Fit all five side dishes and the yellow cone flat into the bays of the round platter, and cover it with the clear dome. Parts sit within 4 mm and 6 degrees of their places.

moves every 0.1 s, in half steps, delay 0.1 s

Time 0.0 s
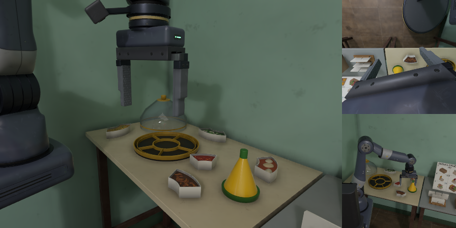C515 R486526340500600500421500561110e415435374

hold
B502499495
B507498481
B514495463
R501500503 B519493449
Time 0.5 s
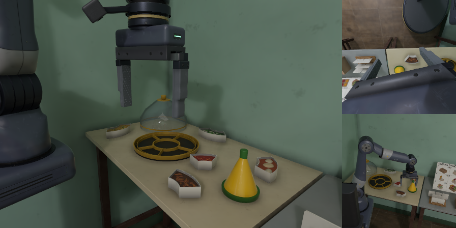C515 R486525336500600500424500565110e418435374

B522491441
B523491439
B522492443
B517494454
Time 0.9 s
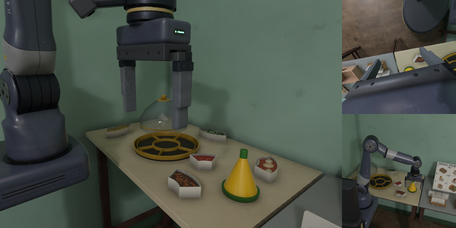C515 R488526324499600500437500578110e427435374

B511496468
hold
hold
hold
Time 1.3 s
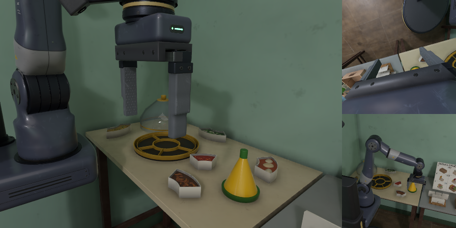C515 R487526320500600500441500581110e429435373

hold
hold
R504508512500492500468
R508520527500482500500
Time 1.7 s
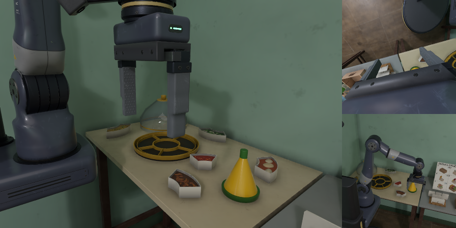C515 R488526321499600500440499580105e429435373

R517536548500466500500
R524550568500452500500
R526560582501442498500
R529564588501438498500
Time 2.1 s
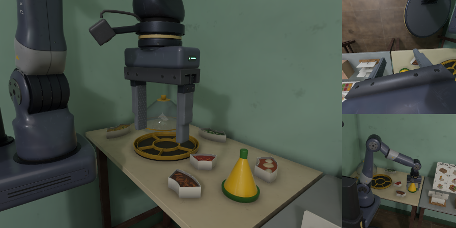C515 R492536334500600500417500555078e432435375

R529564588500438500500
R529566588500438500500
R529566586501438498500
R529564586501438498500
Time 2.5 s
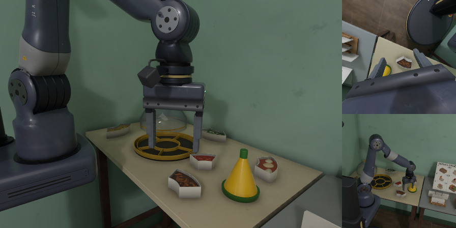C515 R498551354500600500401500511078e439437378

R529564588500440500500
R527564585500440500500
R528562583501440498500
R526554574501448498500
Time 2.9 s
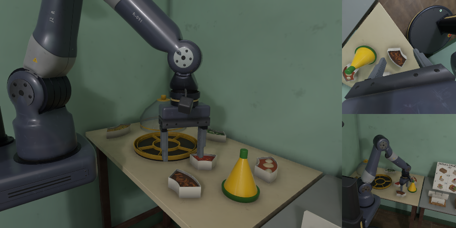C515 R505565372500600499406500466078e451441382

R518540555502462501500
R511524535502476501500
R505512515501488498500
R501502503
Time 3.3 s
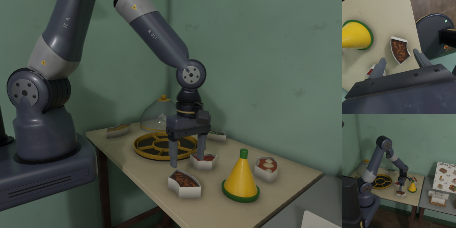C515 R508571381500600500415500447078e458444385

hold
hold
hold
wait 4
R494516504
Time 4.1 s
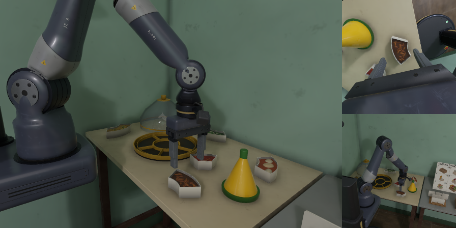C515 R508571381500600500415500447078e458444385

R492534510
R490542513500502500500
R491540511
R495532507
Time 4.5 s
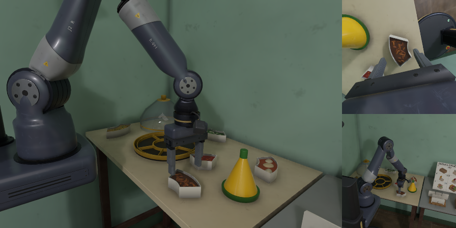C515 R506580383500600500415500448078e463447386

R497526501
R500534500
R500540500
R500526500
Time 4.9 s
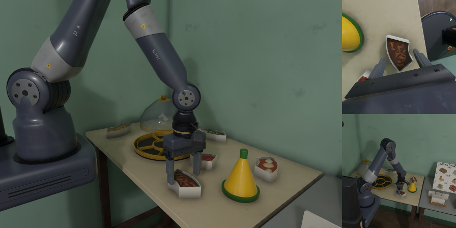C515 R506587383500600500415500448078e469452386

R498508499
hold
R498500499500500500476
hold
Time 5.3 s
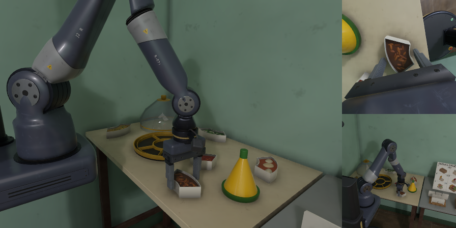C515 R505588383500600500415500448076e470453386

R500498500
hold
hold
hold
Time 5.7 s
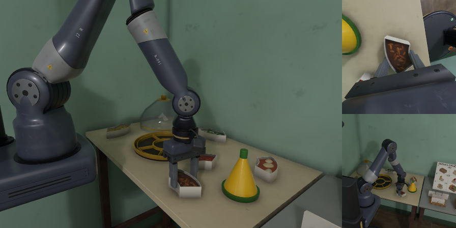C515 R506588383500600500415500448057e470452386

R500500500500500500497
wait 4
R497482501500500500494
R497466507500498500500
R494452534500490500500
R490444565500480500500
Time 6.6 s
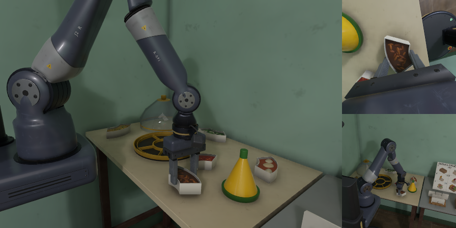C515 R505584385500600500416500446057e465449388

R486456592500472500500
R483474608502468501500
R485488615502466501500
R485492615502466501500
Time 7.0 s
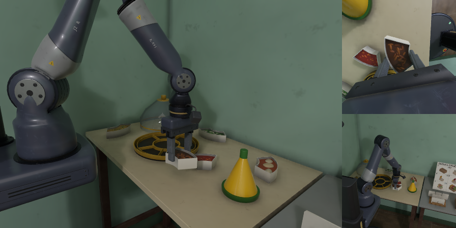C515 R502576405500600500429500430057e458445399

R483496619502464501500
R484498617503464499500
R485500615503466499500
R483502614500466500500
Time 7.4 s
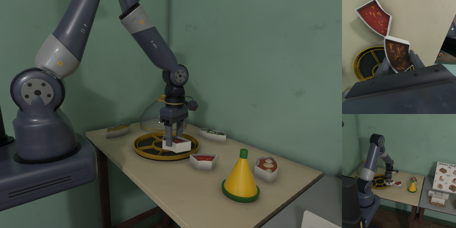C515 R499575431500600500450500413057e456446412

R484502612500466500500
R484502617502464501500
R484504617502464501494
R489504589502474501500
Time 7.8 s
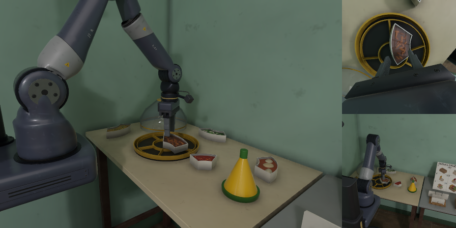C515 R496576456500600499474499403051e454451425

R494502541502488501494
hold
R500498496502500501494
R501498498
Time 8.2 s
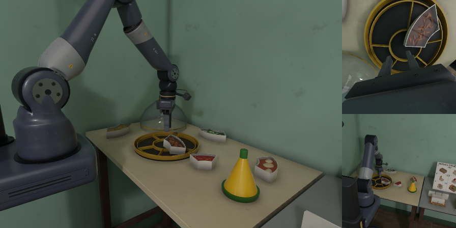C515 R495576465500600500483500401036e454452428

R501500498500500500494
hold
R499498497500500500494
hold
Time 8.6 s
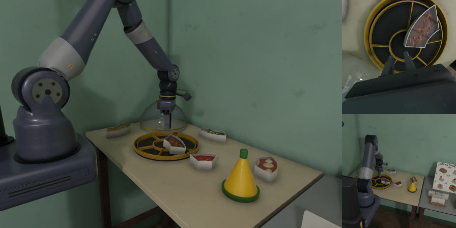C515 R495576465500600500483500401024e454452428

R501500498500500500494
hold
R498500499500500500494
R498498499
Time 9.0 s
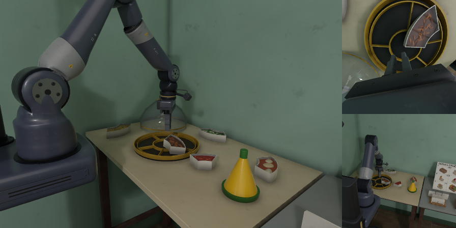C515 R495576465499600500483500401012e454452428

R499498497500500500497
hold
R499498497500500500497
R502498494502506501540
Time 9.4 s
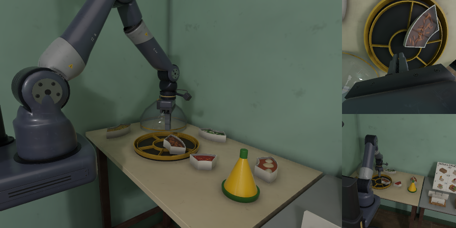C515 R495576464499600500483500401001e454452428

R504494486504516502540
R507490473504532502540
R514486456505550504540
R518488447507562509540
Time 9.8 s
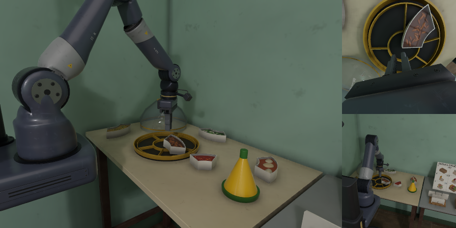C515 R496575460498600502466501406024e455450423

R520494441508570512540
R519500443506568511540
R514504450502558512532
R512504462501544509500
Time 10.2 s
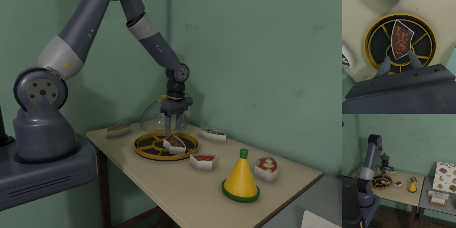C515 R500574448493599509424501435060e459449415

R508504475502528505500
R504504486501516503500
hold
hold
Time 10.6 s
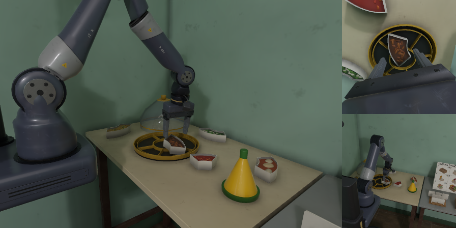C515 R502575444491599512413498451078e461450413

R498498499
hold
R497504501501500498500
R497514507504504495500
R497528507504504495500
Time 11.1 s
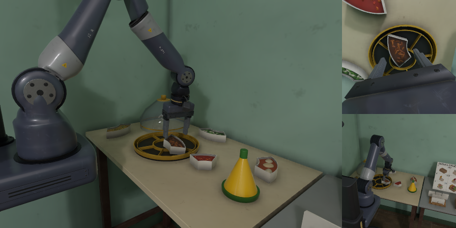C515 R502576444492599512413499451078e461450414

R498546504
R498546499
R498524499
hold
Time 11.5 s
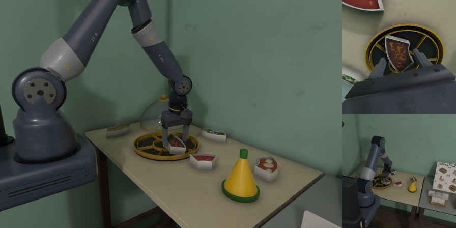C515 R501585445494599513412501452078e465454416

hold
R501500498500500500476
hold
hold
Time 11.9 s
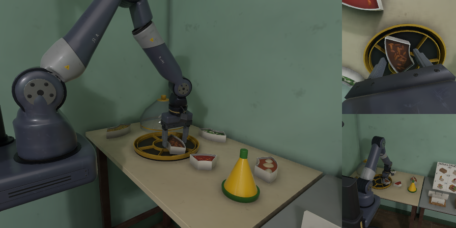C515 R501585445494599513412501452072e465454416

R498498499
hold
hold
hold
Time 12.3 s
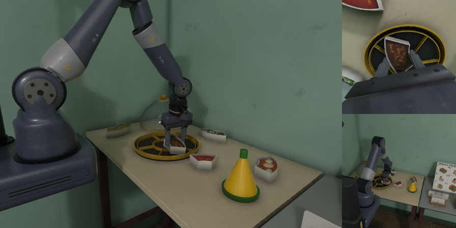C515 R501585445494599513412501452057e465454416

R498498499500500500497
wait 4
R500484500495500496494
R498464504490498494500
R493438517486488492500
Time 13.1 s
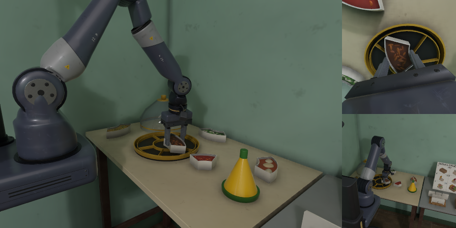C515 R501581446496599510412501452057e462452417

R491422533484474491500
R484442560488450493500
R479480582493428497500
R478506595498418499500
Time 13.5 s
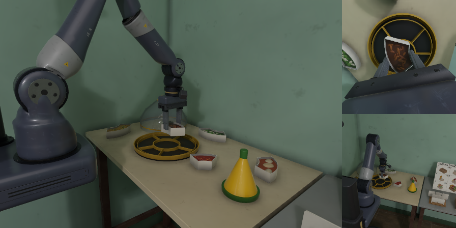C515 R498570458500600500435500424057e453449422

R480520596500416500500
R479528591502420501500
R481530581503428499500
R487530553503450499500
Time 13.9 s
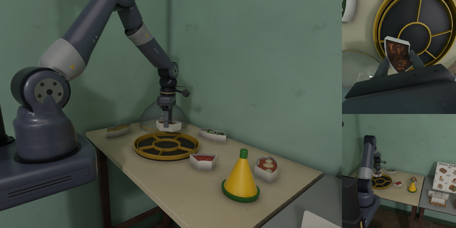C515 R494576478500600499490499401057e454456434

R493526527502474501500
R498514510502490501500
hold
hold
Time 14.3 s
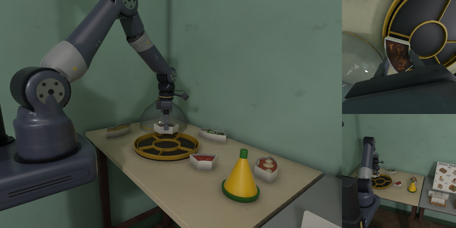C515 R493580482500600500502500400056e455459438

hold
hold
hold
R500498496
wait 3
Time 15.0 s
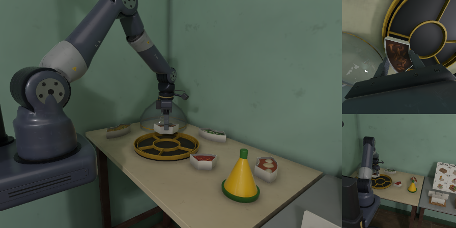C515 R493580482500600500502500400056e455459438

R501504498
R502512496
R500526496
R499534497
R500524500
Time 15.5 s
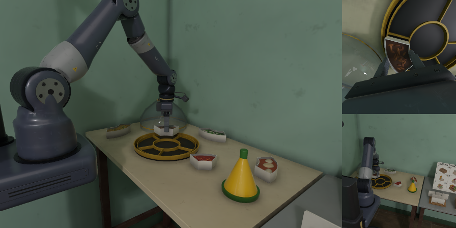C515 R493584481500600500502500400056e457462439

R500512500500500500522
hold
hold
hold
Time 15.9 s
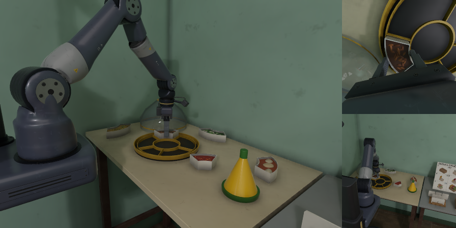C515 R493587481500600500502500400071e457463440

hold
hold
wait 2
R499478497
R503456497501502498500
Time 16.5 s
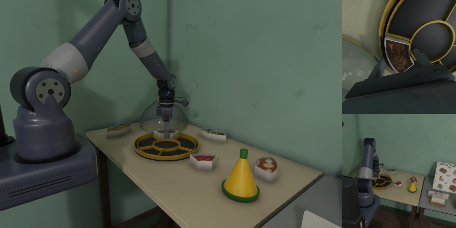C515 R493586481499600500502500400078e457462440

R527436498501512498500
R556428502500524500500
R590450503499538502500
R613486504499548502500
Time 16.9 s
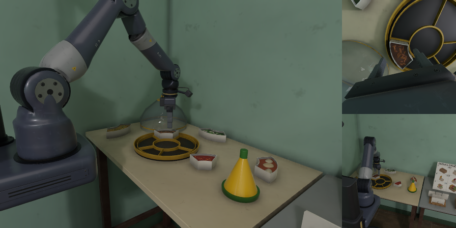C515 R502573482500600500488500401078e458460435

R623510506500552500500
R628518505501554498500
R622522503501552498500
R613522504500548500500
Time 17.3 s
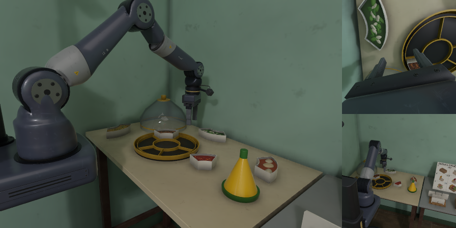C515 R529575483500600500451500413078e473476437

R585518503500536500500
R553512503501524498500
R526504500
hold
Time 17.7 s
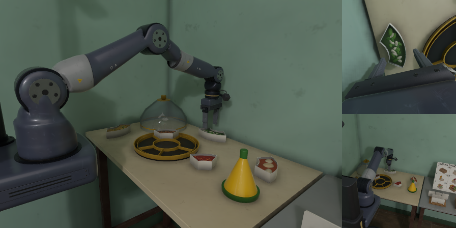C515 R545579484500600500431499427078e481489438

R498498499501500498500
hold
hold
hold
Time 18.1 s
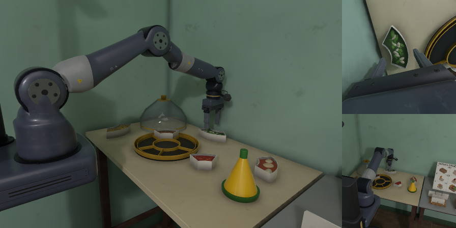C515 R546579484500600500431500428078e481489438

hold
hold
R499498502
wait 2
R499498497
hold
R499506497
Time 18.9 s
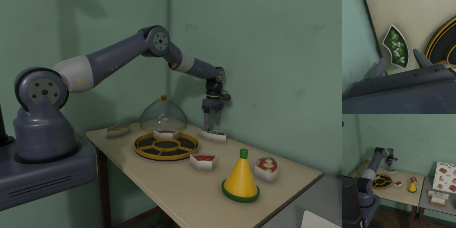C515 R546579484500600500431500427078e481489438

R500522496
R502538496
R502548496
R499542497
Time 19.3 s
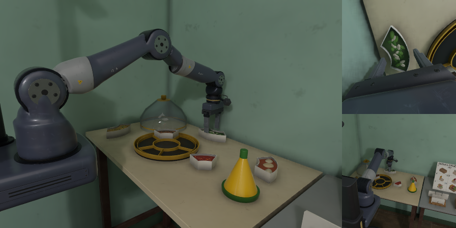C515 R546587484500600500431500427078e482493439

R498518499
hold
hold
R499498497500500500476
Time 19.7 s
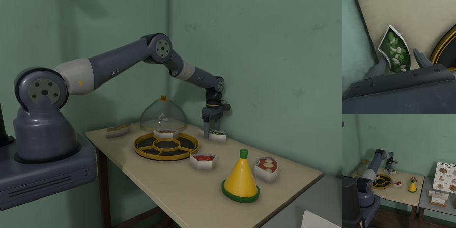C515 R546589484500600500431500427078e482495439

hold
hold
hold
hold
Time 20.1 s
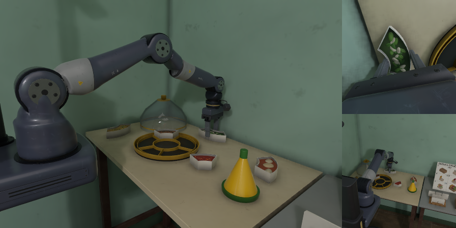C515 R546589484500600500431500427057e482495439

hold
hold
R498498499500500500497
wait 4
R499480497500500500494
R494460498500502500500
R475434492500512500500
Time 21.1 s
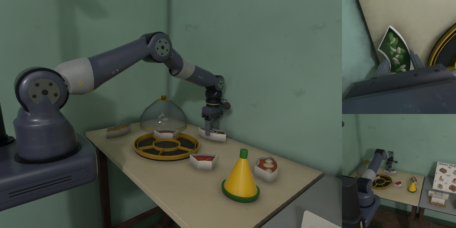C515 R545585484500600500431500428057e482492439

R447420487500522500500
R418434479502534501500
R392460473502546501500
R383482469499550502500
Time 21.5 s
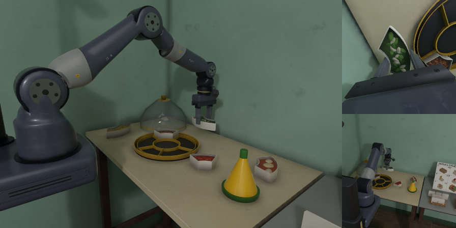C515 R529572480501600501415501447056e471470434

R379490469499552502500
R379496469499552502500
R377498468499552502500
R379502469499552502500
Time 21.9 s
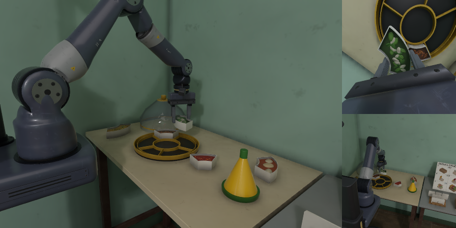C515 R503571474501600500401501484056e456455430

R379504469499552502500
R382506471499550502500
R394508473499544502500
R426514480501532503500
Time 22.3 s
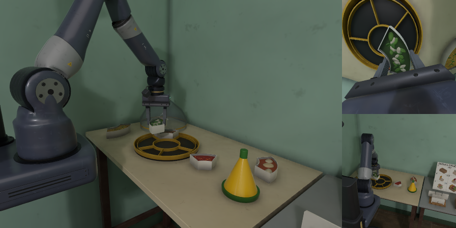C515 R477573467501600500402501521056e444447427

R458518487502518501500
R483512493500508500500
hold
hold
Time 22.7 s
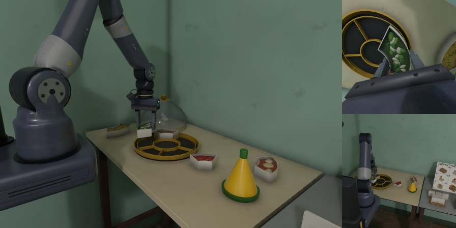C515 R472575466500600500404500529056e442446428

hold
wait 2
R503514499
R506532500
R504548500
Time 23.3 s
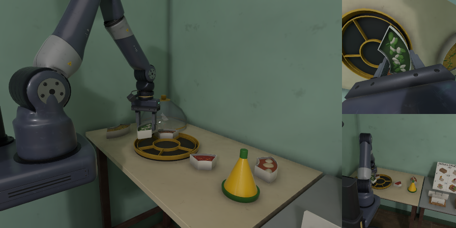C515 R472579466500600500404500529056e444448430

R503552499
R501538498
R501514498500500500522
R499502497
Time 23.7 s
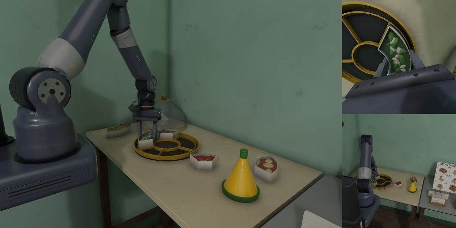C515 R473587466500600500404500529061e448453435

hold
hold
hold
hold
R500482500
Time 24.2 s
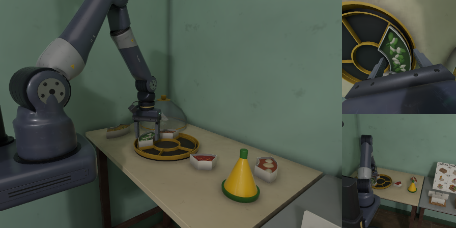C515 R473587466500600500404500529078e448453435

R497462501
R482438512502504501500
R465424527502508501500
R439446548500514500500
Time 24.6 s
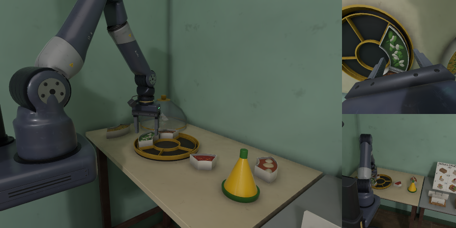C515 R470577468500600500405500531078e441447429

R418484568500518500500
R409510577500520500500
R410518575499520502500
R413522574499520502500
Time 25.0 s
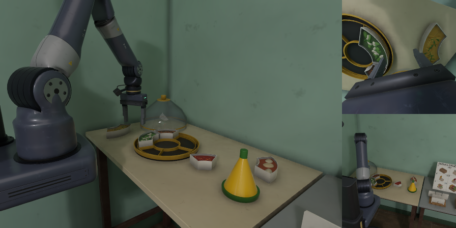C515 R453574483501600500410501544078e431448437

R420524567502520501500
R441520549502514501500
R464512530502508501500
R483506515
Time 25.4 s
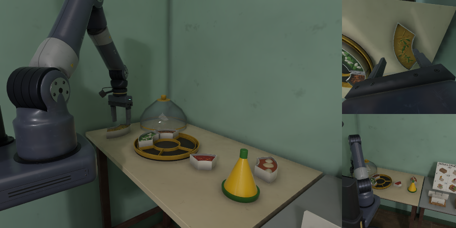C515 R438579496501600500416501554078e425453446

R495502502
hold
hold
hold
hold
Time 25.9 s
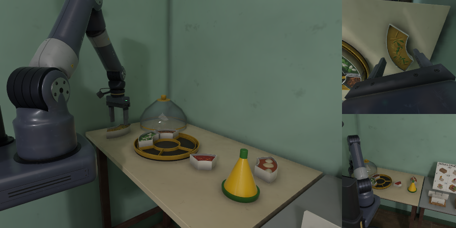C515 R436579497500600500417500555078e425453446

hold
R502498496
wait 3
R505510498500502500500
R510524498
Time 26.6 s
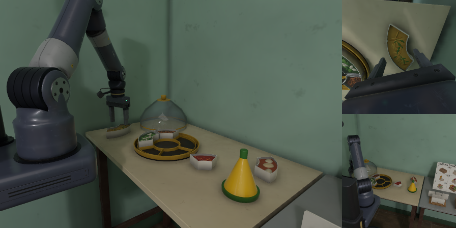C515 R437580497500600500417500555078e425454446

R508540497
R503548497
R501532498
hold
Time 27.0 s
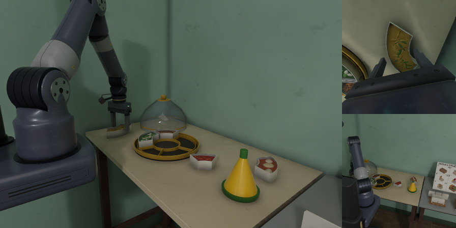C515 R438588497500600500417500556078e427459451

hold
R499498497500500500476
hold
hold
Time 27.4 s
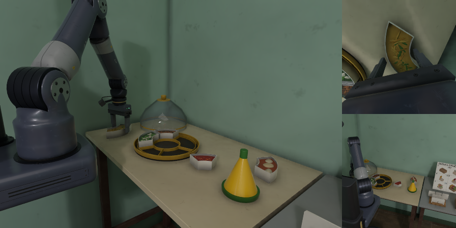C515 R438589497500600500417500556069e427458451

hold
hold
hold
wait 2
R501482498500500500494
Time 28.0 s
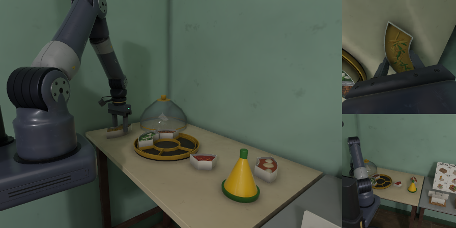C515 R438589497500600500417500556056e427458451

R504462495
R518438482500494500500
R538424466500486500500
R563436448500478500500
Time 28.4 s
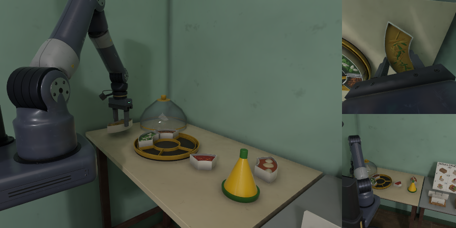C515 R442577493500600500414500552056e427451442

R583462437500472500500
R597478434500468500500
R602488436498466499500
R607494441498466499500
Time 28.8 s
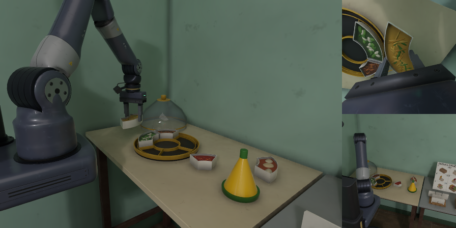C515 R462571480499600500405499530056e436447432

R608496448501466498500
R608498454501466498500
R615500459499466497500
R613504467498466499500
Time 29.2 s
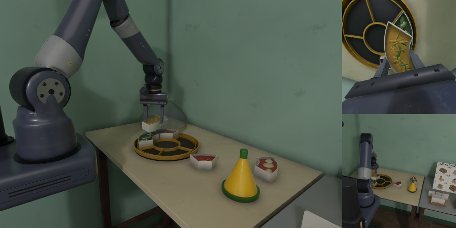C515 R486571470500600500400500505056e448449428

R616504472500466500500
R612506480501468498500
R606510485501472498500
R575514492501480498500
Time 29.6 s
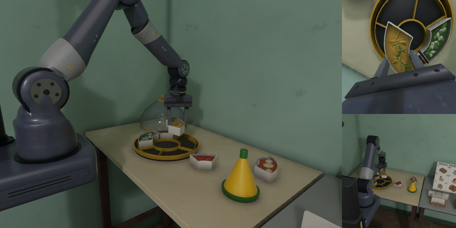C515 R510573465499600500402499481056e461456427

R543516496501488498500
R514510497
R503502499
hold
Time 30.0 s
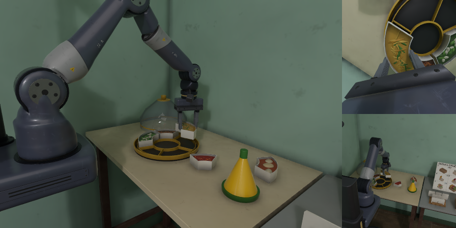C515 R516575464500600500403500476056e465459427

hold
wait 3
R496498498
hold
hold
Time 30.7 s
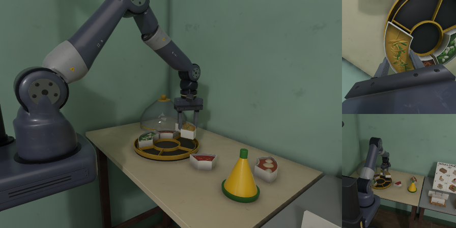C515 R515575465500600500403500476056e464459427

hold
R499512497
R497528497
R497538497
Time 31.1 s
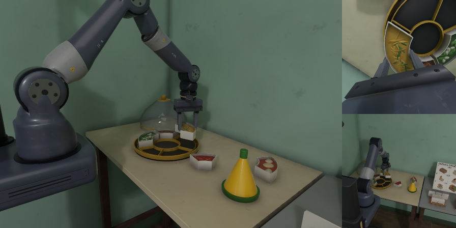C515 R515578465500600500403500476056e466461428

R498540499
R498536499
R498528499
R499516497
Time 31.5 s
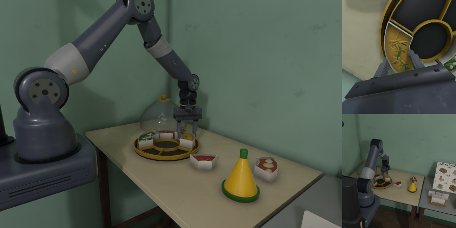C515 R515587465500600500403500476056e469465430

R501508498500498500522
hold
hold
hold
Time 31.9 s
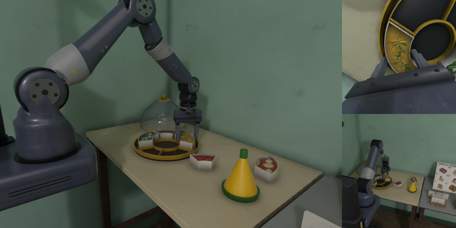C515 R515588465500600500403500475078e469466431

hold
hold
R499482497
R500460496500502500500
R509432489500504500500
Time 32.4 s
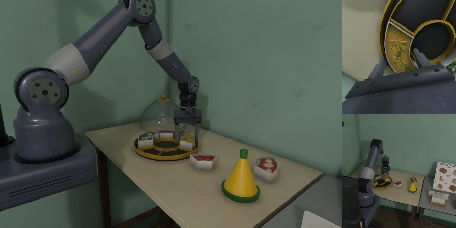C515 R515585464500600500403500476078e468463430

R522416474500508500500
R547430450500516500500
R569462427500524500500
R582486417500528500500
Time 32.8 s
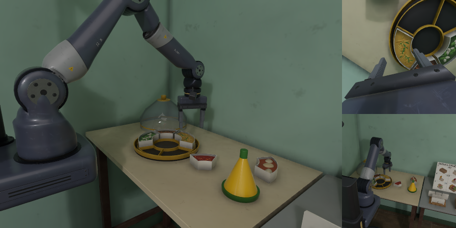C515 R523571457500600500401500485078e468458421

R585500416500528500500
R585508414498528499500
R585512414498528499500
R582516417500528500500
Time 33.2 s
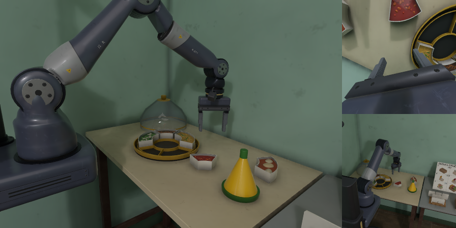C515 R542571438500600500400500506078e478465413

R581518419500528500500
R582518417500528500500
R582518417499528497500
R579518420499528497500
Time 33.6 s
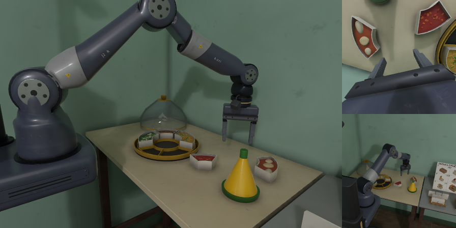C515 R560575421499600500404499527078e489477404

R574518427500526500500
R553512446500518500500
R534508466499510497500
R516502483499506497500
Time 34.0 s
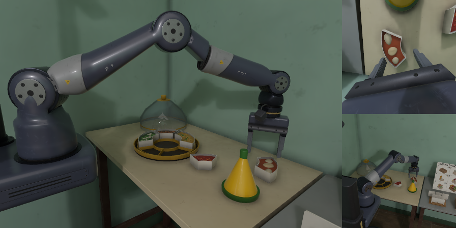C515 R574579407499600500410499543078e496489398

hold
hold
hold
hold
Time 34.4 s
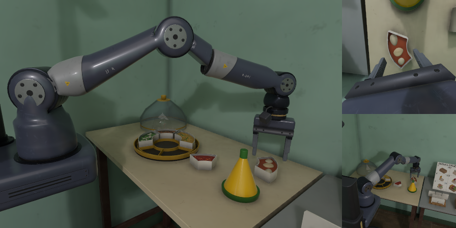C515 R575579405500600500410500545078e497490398

R501512498
R502530496500502500500
R501542498
R498544499
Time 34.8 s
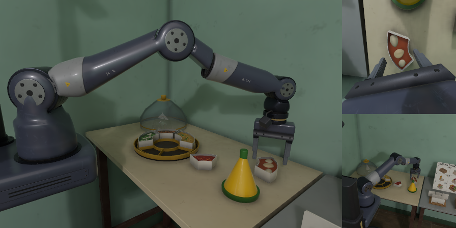C515 R576585405500600500411500545078e498494398

R498528499
R498510499
hold
R498498499500500500477
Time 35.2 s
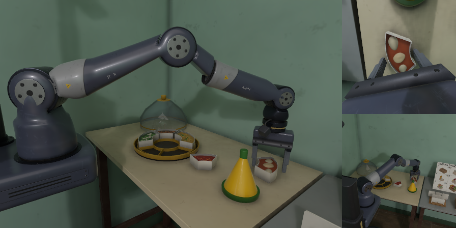C515 R576589405500600500411500545078e499496398

hold
hold
hold
hold
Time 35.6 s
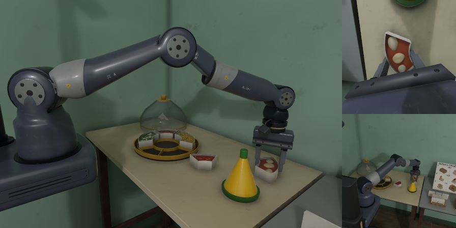C515 R576589405500600500411500545057e499496398

R498498499501500498497
hold
hold
hold
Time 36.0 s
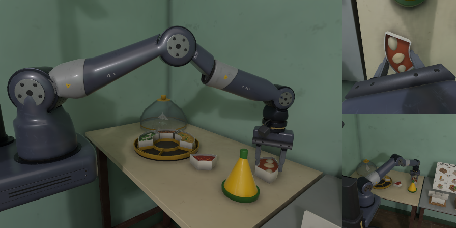C515 R576589405500600500411500545057e499495397

R497480501500500500494
R490460504500502500500
R461442516500510500500
R431438530500520500500
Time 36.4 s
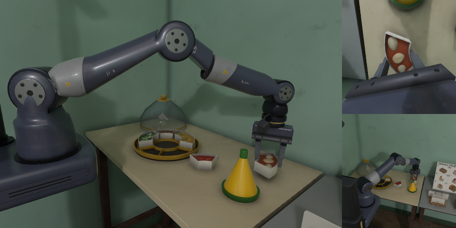C515 R572582406500600500412500548056e496488398

R404450543500526500500
R390470550500530500500
R383482551502532501500
R384488549501532503500
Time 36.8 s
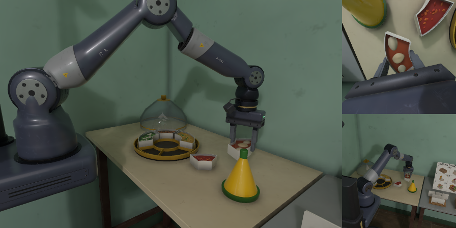C515 R550574417501600500425501566056e482466403

R382492550501532503500
R383494551499532502500
R383496551500532500500
R384498549502532501500
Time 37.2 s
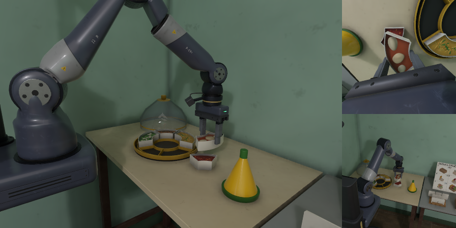C515 R525573428501600500443501582056e468454408

R386500550501532503500
R396504546501528503500
R426510532500520500500
R458514517500512500500
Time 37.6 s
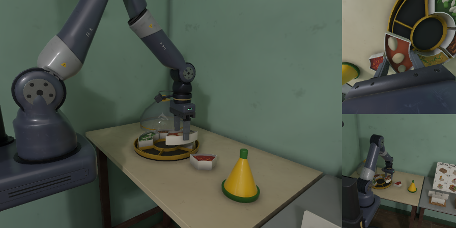C515 R504574437501600500461500592056e458448413

R482510508
hold
hold
hold
hold
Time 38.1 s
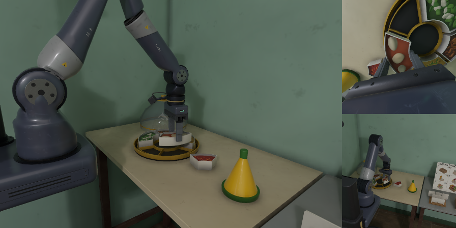C515 R501576438500600500463500593056e458448414

hold
R501500498
hold
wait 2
R503508499500498500500
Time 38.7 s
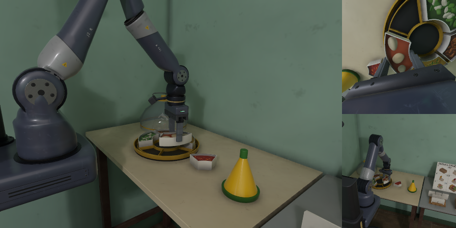C515 R502576438500600500463500593056e458448414

R503522499500496500500
R503534499
R501538498
R500536500
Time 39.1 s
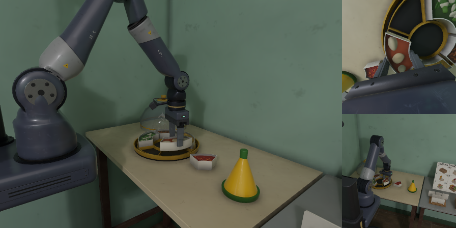C515 R502583438500600500461500592056e462452417

R500530500
R500518500
R499508497500500500522
hold
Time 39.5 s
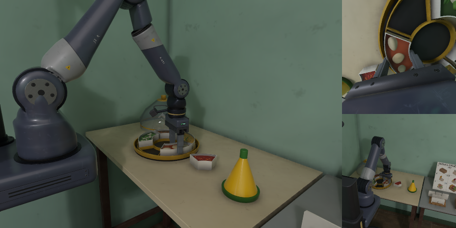C515 R502588438500600500461500592062e465455418

hold
hold
hold
hold
R498484499
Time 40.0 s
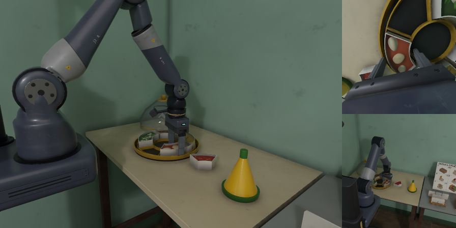C515 R502588438500600500461500592078e465455418

R501464498
R509438489502506501500
R525424476502516501500
R550448452500530500500
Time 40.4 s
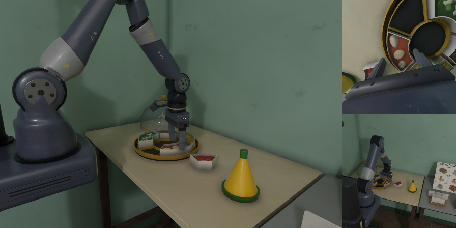C515 R504578437500600500465500594078e460449413

R573490433500544500500
R581518425500548500500
R574528431500544500500
R553522451498532499500
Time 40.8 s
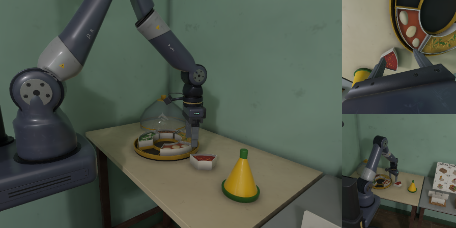C515 R519576423500600501495499600078e468453406

R535516467498520499500
R515508485500510500500
hold
hold
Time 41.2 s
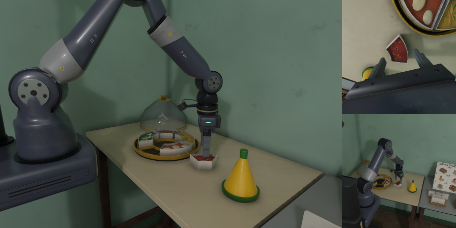C515 R526580417499600501509500600078e472456404

hold
hold
hold
R497498501
hold
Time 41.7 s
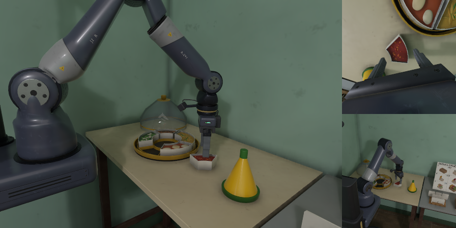C515 R526579417500600500509500600078e472456404

hold
hold
R500510496500498500500
R500522494500496500500
R500540496
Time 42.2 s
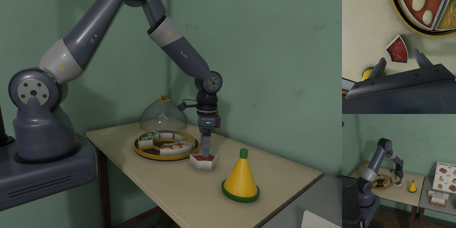C515 R526581417500600500508500600078e473457404

R499548497
R498534499
hold
hold
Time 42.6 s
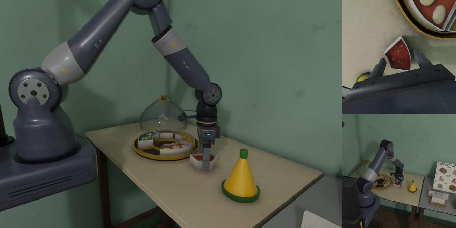C515 R526589417499600500507500600078e477461405

R500498500501500498476
hold
R499498497
hold
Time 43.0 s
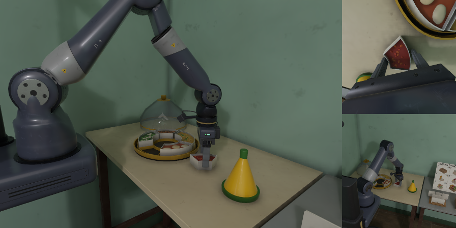C515 R526589417500600501507499600059e477461405

hold
hold
hold
R498498499500500500497
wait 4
R498480499500498500494
R495460502500492500500
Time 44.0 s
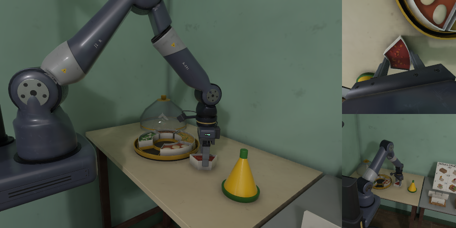C515 R526588417500600501507499600057e476460404

R476442512498466499500
R456436523498436499500
R445448529500416500500
R439468531499408502500
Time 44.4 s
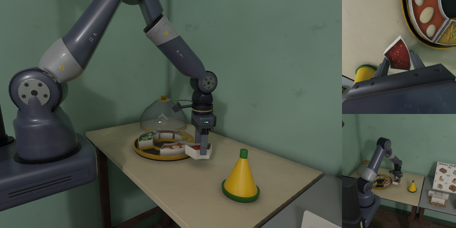C515 R519576420501600500474500596057e466451405

R437480532499406502500
R439486533500406500500
R439488533500406500500
R437490532500404500500
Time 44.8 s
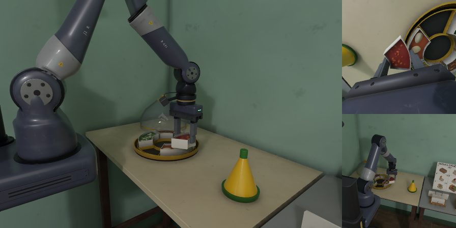C515 R506572427500600500417501556057e457446408

R438492530500404500500
R439492531502406501500
R439494531499408502500
R439496531500406500500
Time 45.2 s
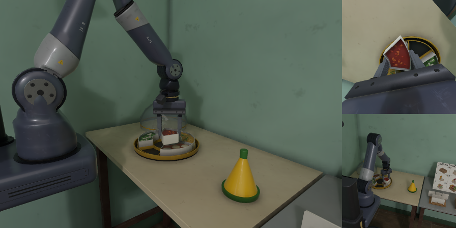C515 R493571434500600500401500488057e449442410

R439504531500406500500
R445510529500416500500
R464522520500442500500
R481528509502470501500
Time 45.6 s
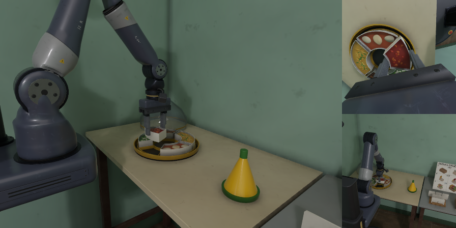C515 R481572441501600500429500430057e445442414

R493520501501488503500
hold
R501500498500500500500
R500498500
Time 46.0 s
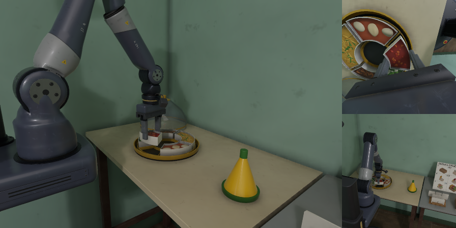C515 R479576442500600500435500424057e447443416

R500500500
R497508501
R494520504500502500500
R495532502
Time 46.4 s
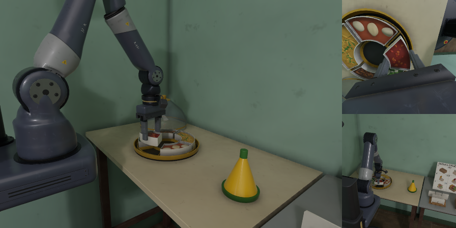C515 R479578442500600500435500424057e448444418

R498540499
R500536500
R500528500
R500518500
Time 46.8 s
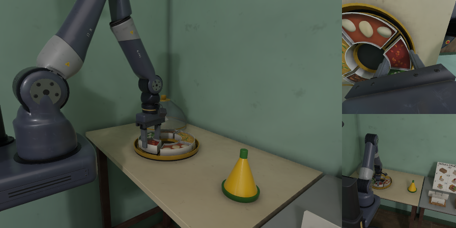C515 R478586443500600500435500424057e453449422

R499510497501500498521
hold
hold
R500498500
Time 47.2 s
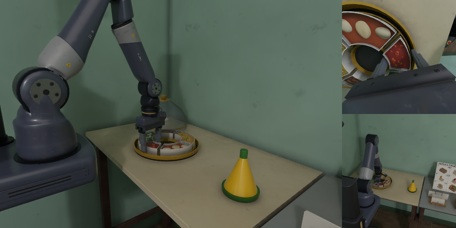C515 R478587443500600500435500424077e454450423

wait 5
R501500498
hold
hold
hold
R499480497
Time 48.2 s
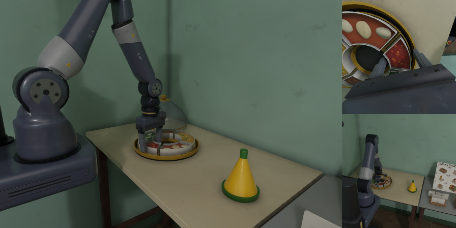C515 R478587443500600500435500424078e454450423

R502458494
R519434480500506500500
R538420462499510502466
R562428439500516500500
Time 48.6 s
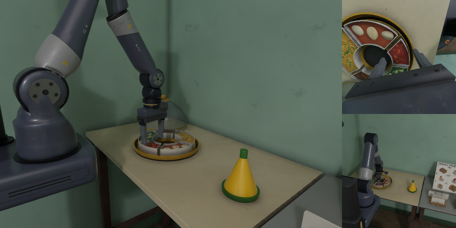C515 R483574439500600500432500427075e447443414

R579448425500520500500
R586464419500522500500
R588472418500524500500
R590478414498524499500
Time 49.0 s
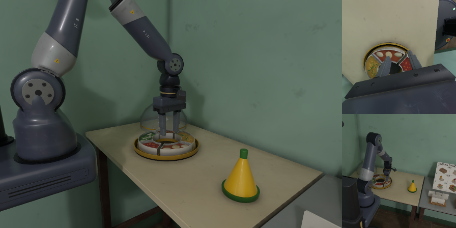C515 R501565422500600501421500439044e450441403

R591480412498524499500
R590482414498524499500
R589484416498524499500
R590486414498524499500
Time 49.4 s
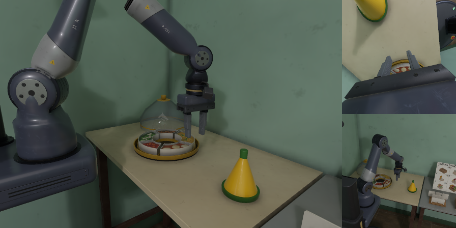C515 R521561403500600500411500454044e459445395

R590486414500524500500
R587486415500524500500
R581486421498522499500
R561488443498516499500
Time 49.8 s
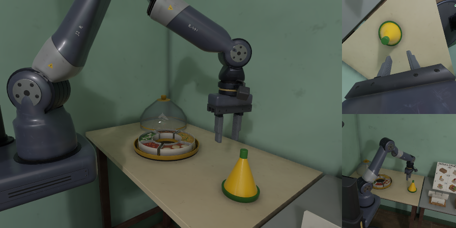C515 R540558385499600500404499471044e469452387

R539492464499510497500
R518496484
hold
R498500499500500500500
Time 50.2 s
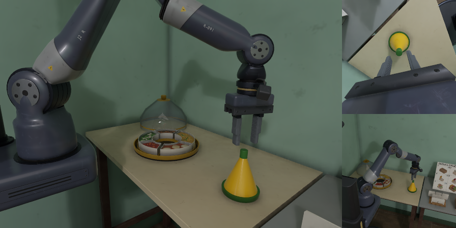C515 R545557380500600500403500475044e472455385

hold
R497502501
R499514502
R500530500
R500544500
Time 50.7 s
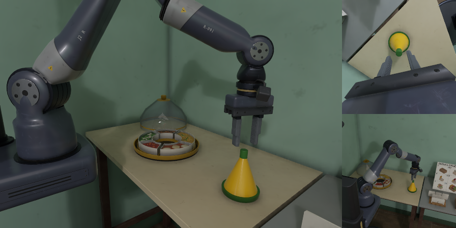C515 R545560380500600500403500475044e474456385

R498546499
R497530501
R498508499
hold
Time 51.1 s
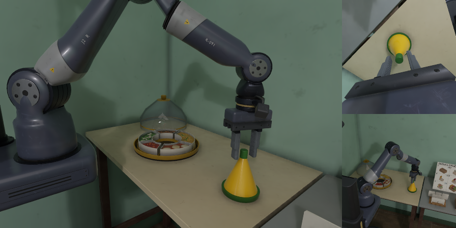C515 R545567380500600500403500475044e476458385

R498500499500500500474
hold
R499498502
hold
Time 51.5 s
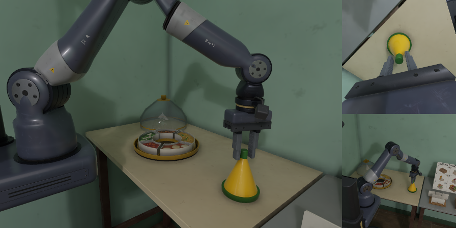C515 R545568380500600500403500475025e477459385

hold
hold
hold
R498498499500500500497
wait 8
R497480501500500500494
R492460508
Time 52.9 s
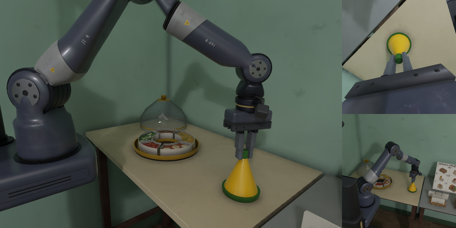C515 R545566380499600500403499475020e476458385

R475442533
R456438564
R442450586
R436470597
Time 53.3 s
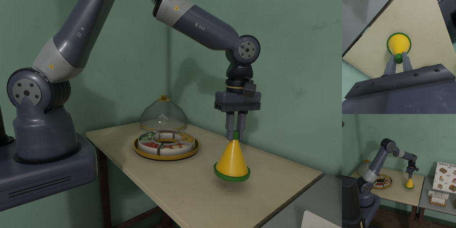C515 R537555392500600500403500475020e466449390

R431482603
R430486605
R431490603
R430492605
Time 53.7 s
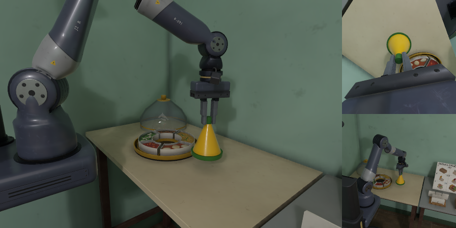C515 R522552415500600499403500475020e455443399

R429494603
R429494603
R430494605
R434496602
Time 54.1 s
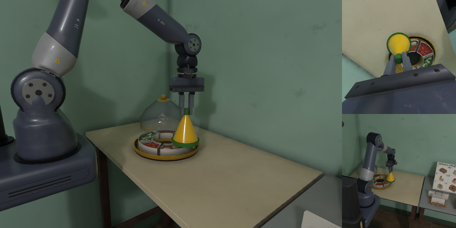C515 R507551438500600499403500475020e447441407

R434500600
R437504595
R454510568502500501500
R476512538
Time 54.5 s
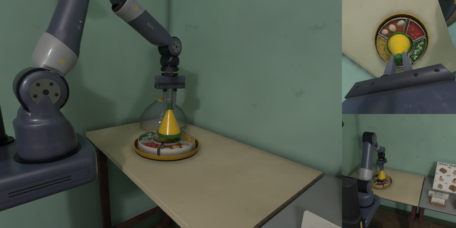C515 R494553458500600500403500475020e443441415

R490508513
hold
R501498498
hold
hold
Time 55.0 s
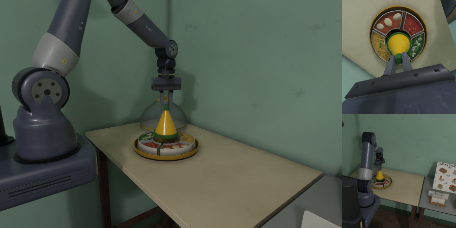C515 R493554460500600500403500475020e443442416

hold
hold
R501498498
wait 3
R501512498
R503530499
R503548499
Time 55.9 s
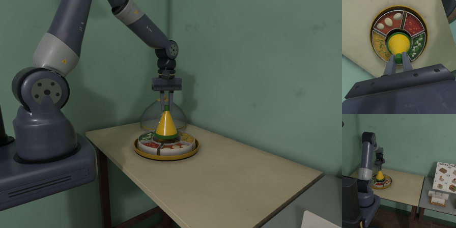C515 R493557460500600500403500475020e445443418

R501554498
R499538497
R499516497500500500525
R499502497
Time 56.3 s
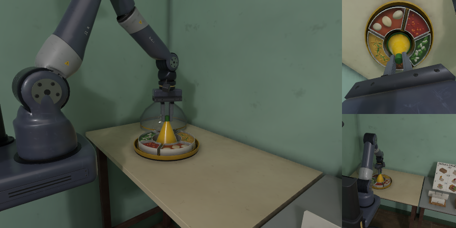C515 R494566460500600500403500475020e449446421

hold
hold
hold
hold
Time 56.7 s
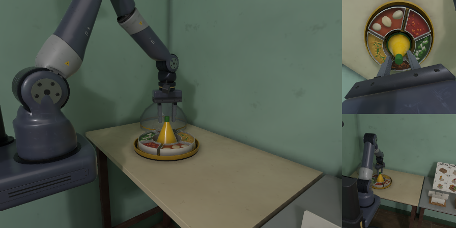C515 R494566459500600500403500475045e449446421

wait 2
R500484500500500500508
R499464502
R497436518
R496422540
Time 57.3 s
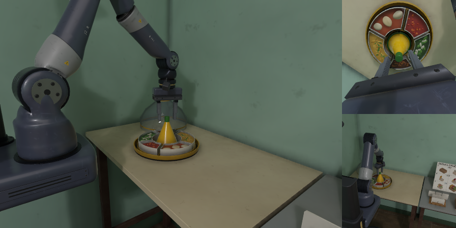C515 R494561460500600500403500475053e446444419

R495434569
R492454596
R493472612
R493482612
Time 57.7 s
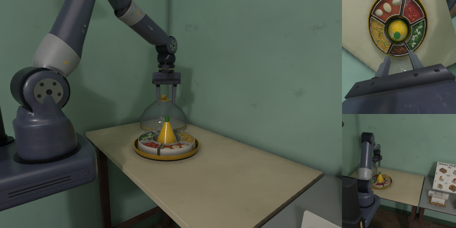C515 R492548478500600500403500475053e444446426

R493488612
R491492615
R491494615
R493494612
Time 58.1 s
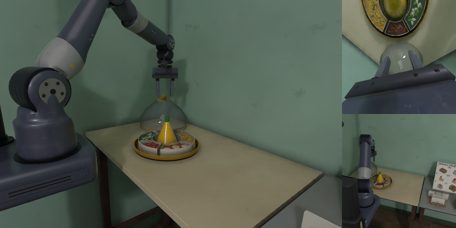C515 R491546503500600499403500475053e446456441

R493494610
R492496603
R495496574
R499496545
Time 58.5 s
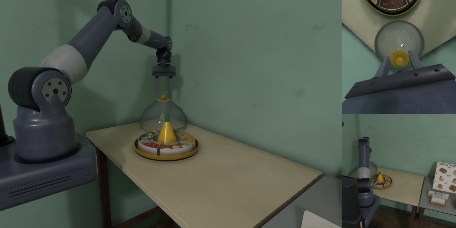C515 R489546526500600499403500475053e448472455

R499496519
hold
R501496498
hold
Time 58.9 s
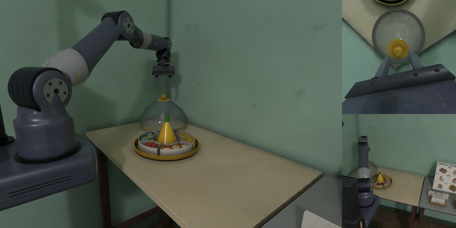C515 R489546531500600500403500475053e449475457

hold
R501514498
R503530499
R503542497
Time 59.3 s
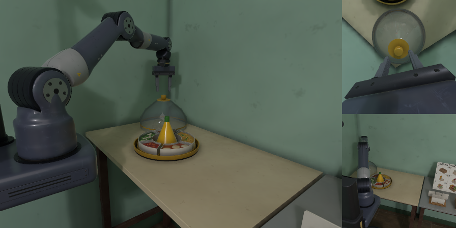C515 R489548531500600500403500475053e449476457

R502546496
R499530497
hold
hold
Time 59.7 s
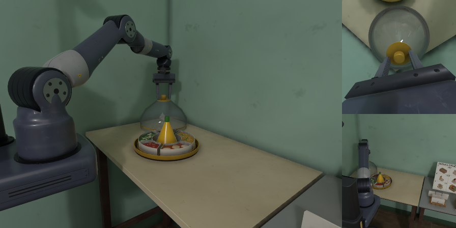C515 R489556531500600500403500475053e450478458

R499496497500500500472
hold
hold
hold
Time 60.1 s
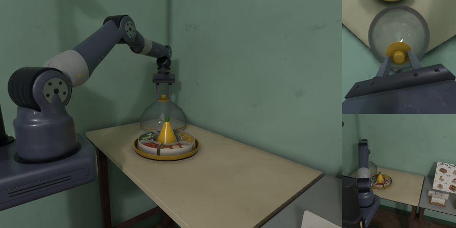C515 R489555531500600499403500475039e450478458

hold
hold
hold
R502498496503500499497
hold
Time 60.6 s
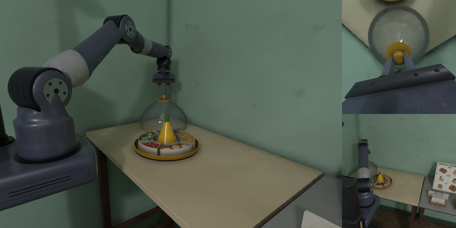C515 R489555531500600500403500475027e450477458

R499498497500500500500
hold
R499498497
hold
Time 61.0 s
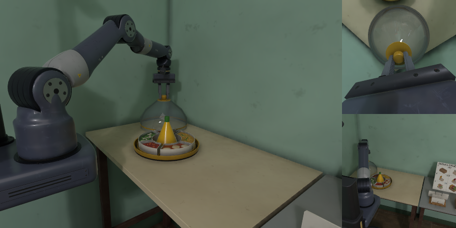C515 R489555531500600500403500475027e450477458

hold
R500480496500500500492
R500456496
R500422494
R499396487
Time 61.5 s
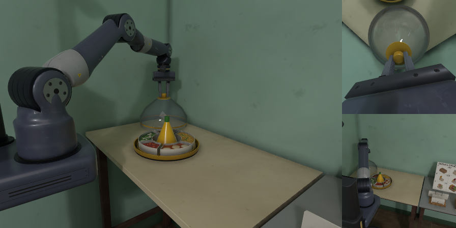C515 R490549531500600500403500475027e449475457

R500386468
R503390447
R503414419
R505434398
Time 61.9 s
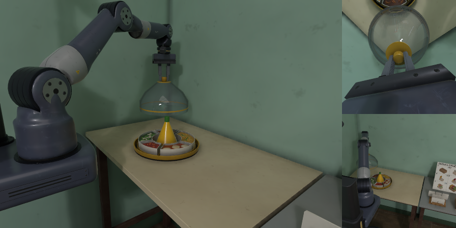C515 R490526523500600500403500475027e446462447

R506452386
R506468381
R505478374
R505486372
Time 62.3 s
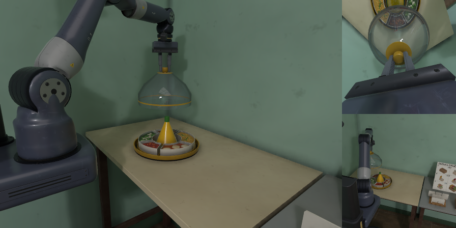C515 R492517494500600500403500475027e441445427

R506498377
R507512379
R506536388
R505562405
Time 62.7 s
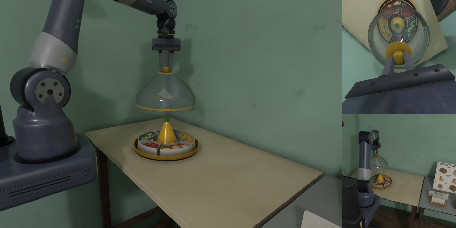C515 R493519471500600501403500475027e435437411

R504586439
R502598468
R502580490
R501552498
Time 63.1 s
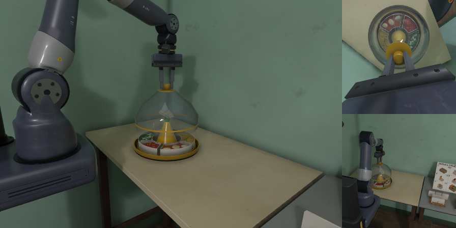C515 R493537460500600500403500475027e438438411

R498524499
hold
hold
hold
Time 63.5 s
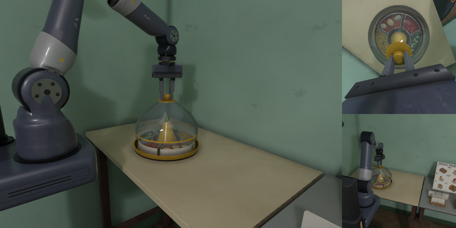C515 R493542460500600500403500475027e439439412

R500514500
R500532500
R500548500
R500552500
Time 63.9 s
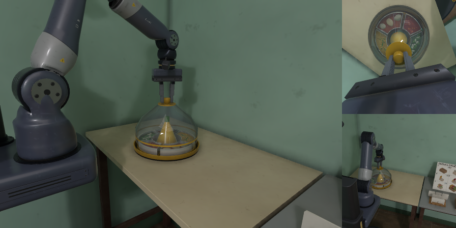C515 R494549460500600500403500475027e441441414

R500538500
R499516497500500500525
R499502497
hold
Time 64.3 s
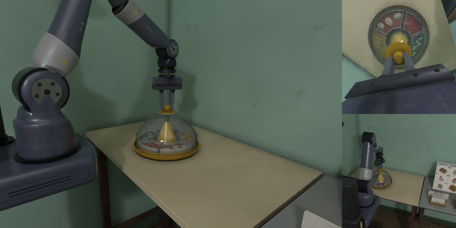C515 R493554460500600500403500475036e444442416

hold
hold
hold
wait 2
R499480497
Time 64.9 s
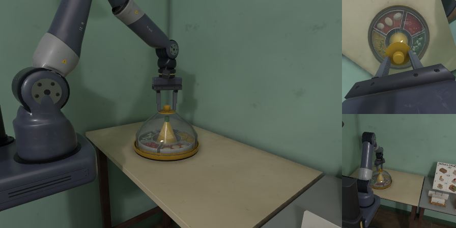C515 R493554460500600500403500475052e444442416

R497458497
R485430485
R468412472
R446414452
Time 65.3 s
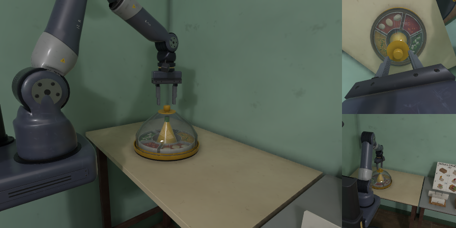C515 R491543458500600500403500475052e435437409

R435434443
R446456452
R466474468
R483490484
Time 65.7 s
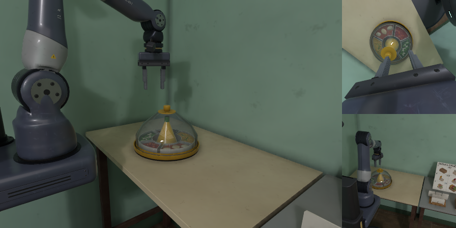C515 R480530448500600500403501475052e422433397

R494498493
hold
hold
hold
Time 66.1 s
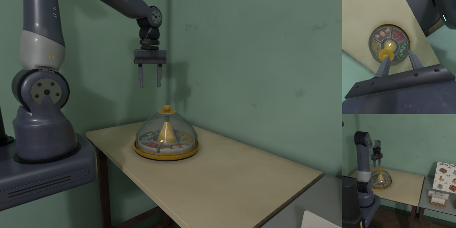C515 R478529447500600500403500475052e421433397

hold
hold
hold
hold
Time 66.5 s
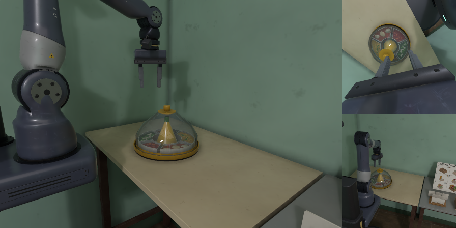C515 R478529447500600500403500475052e421433397

hold
hold
hold
hold
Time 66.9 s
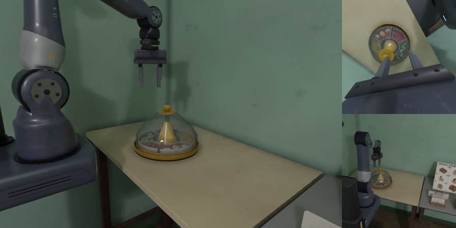C515 R478529447500600500403500475052e421433397

done
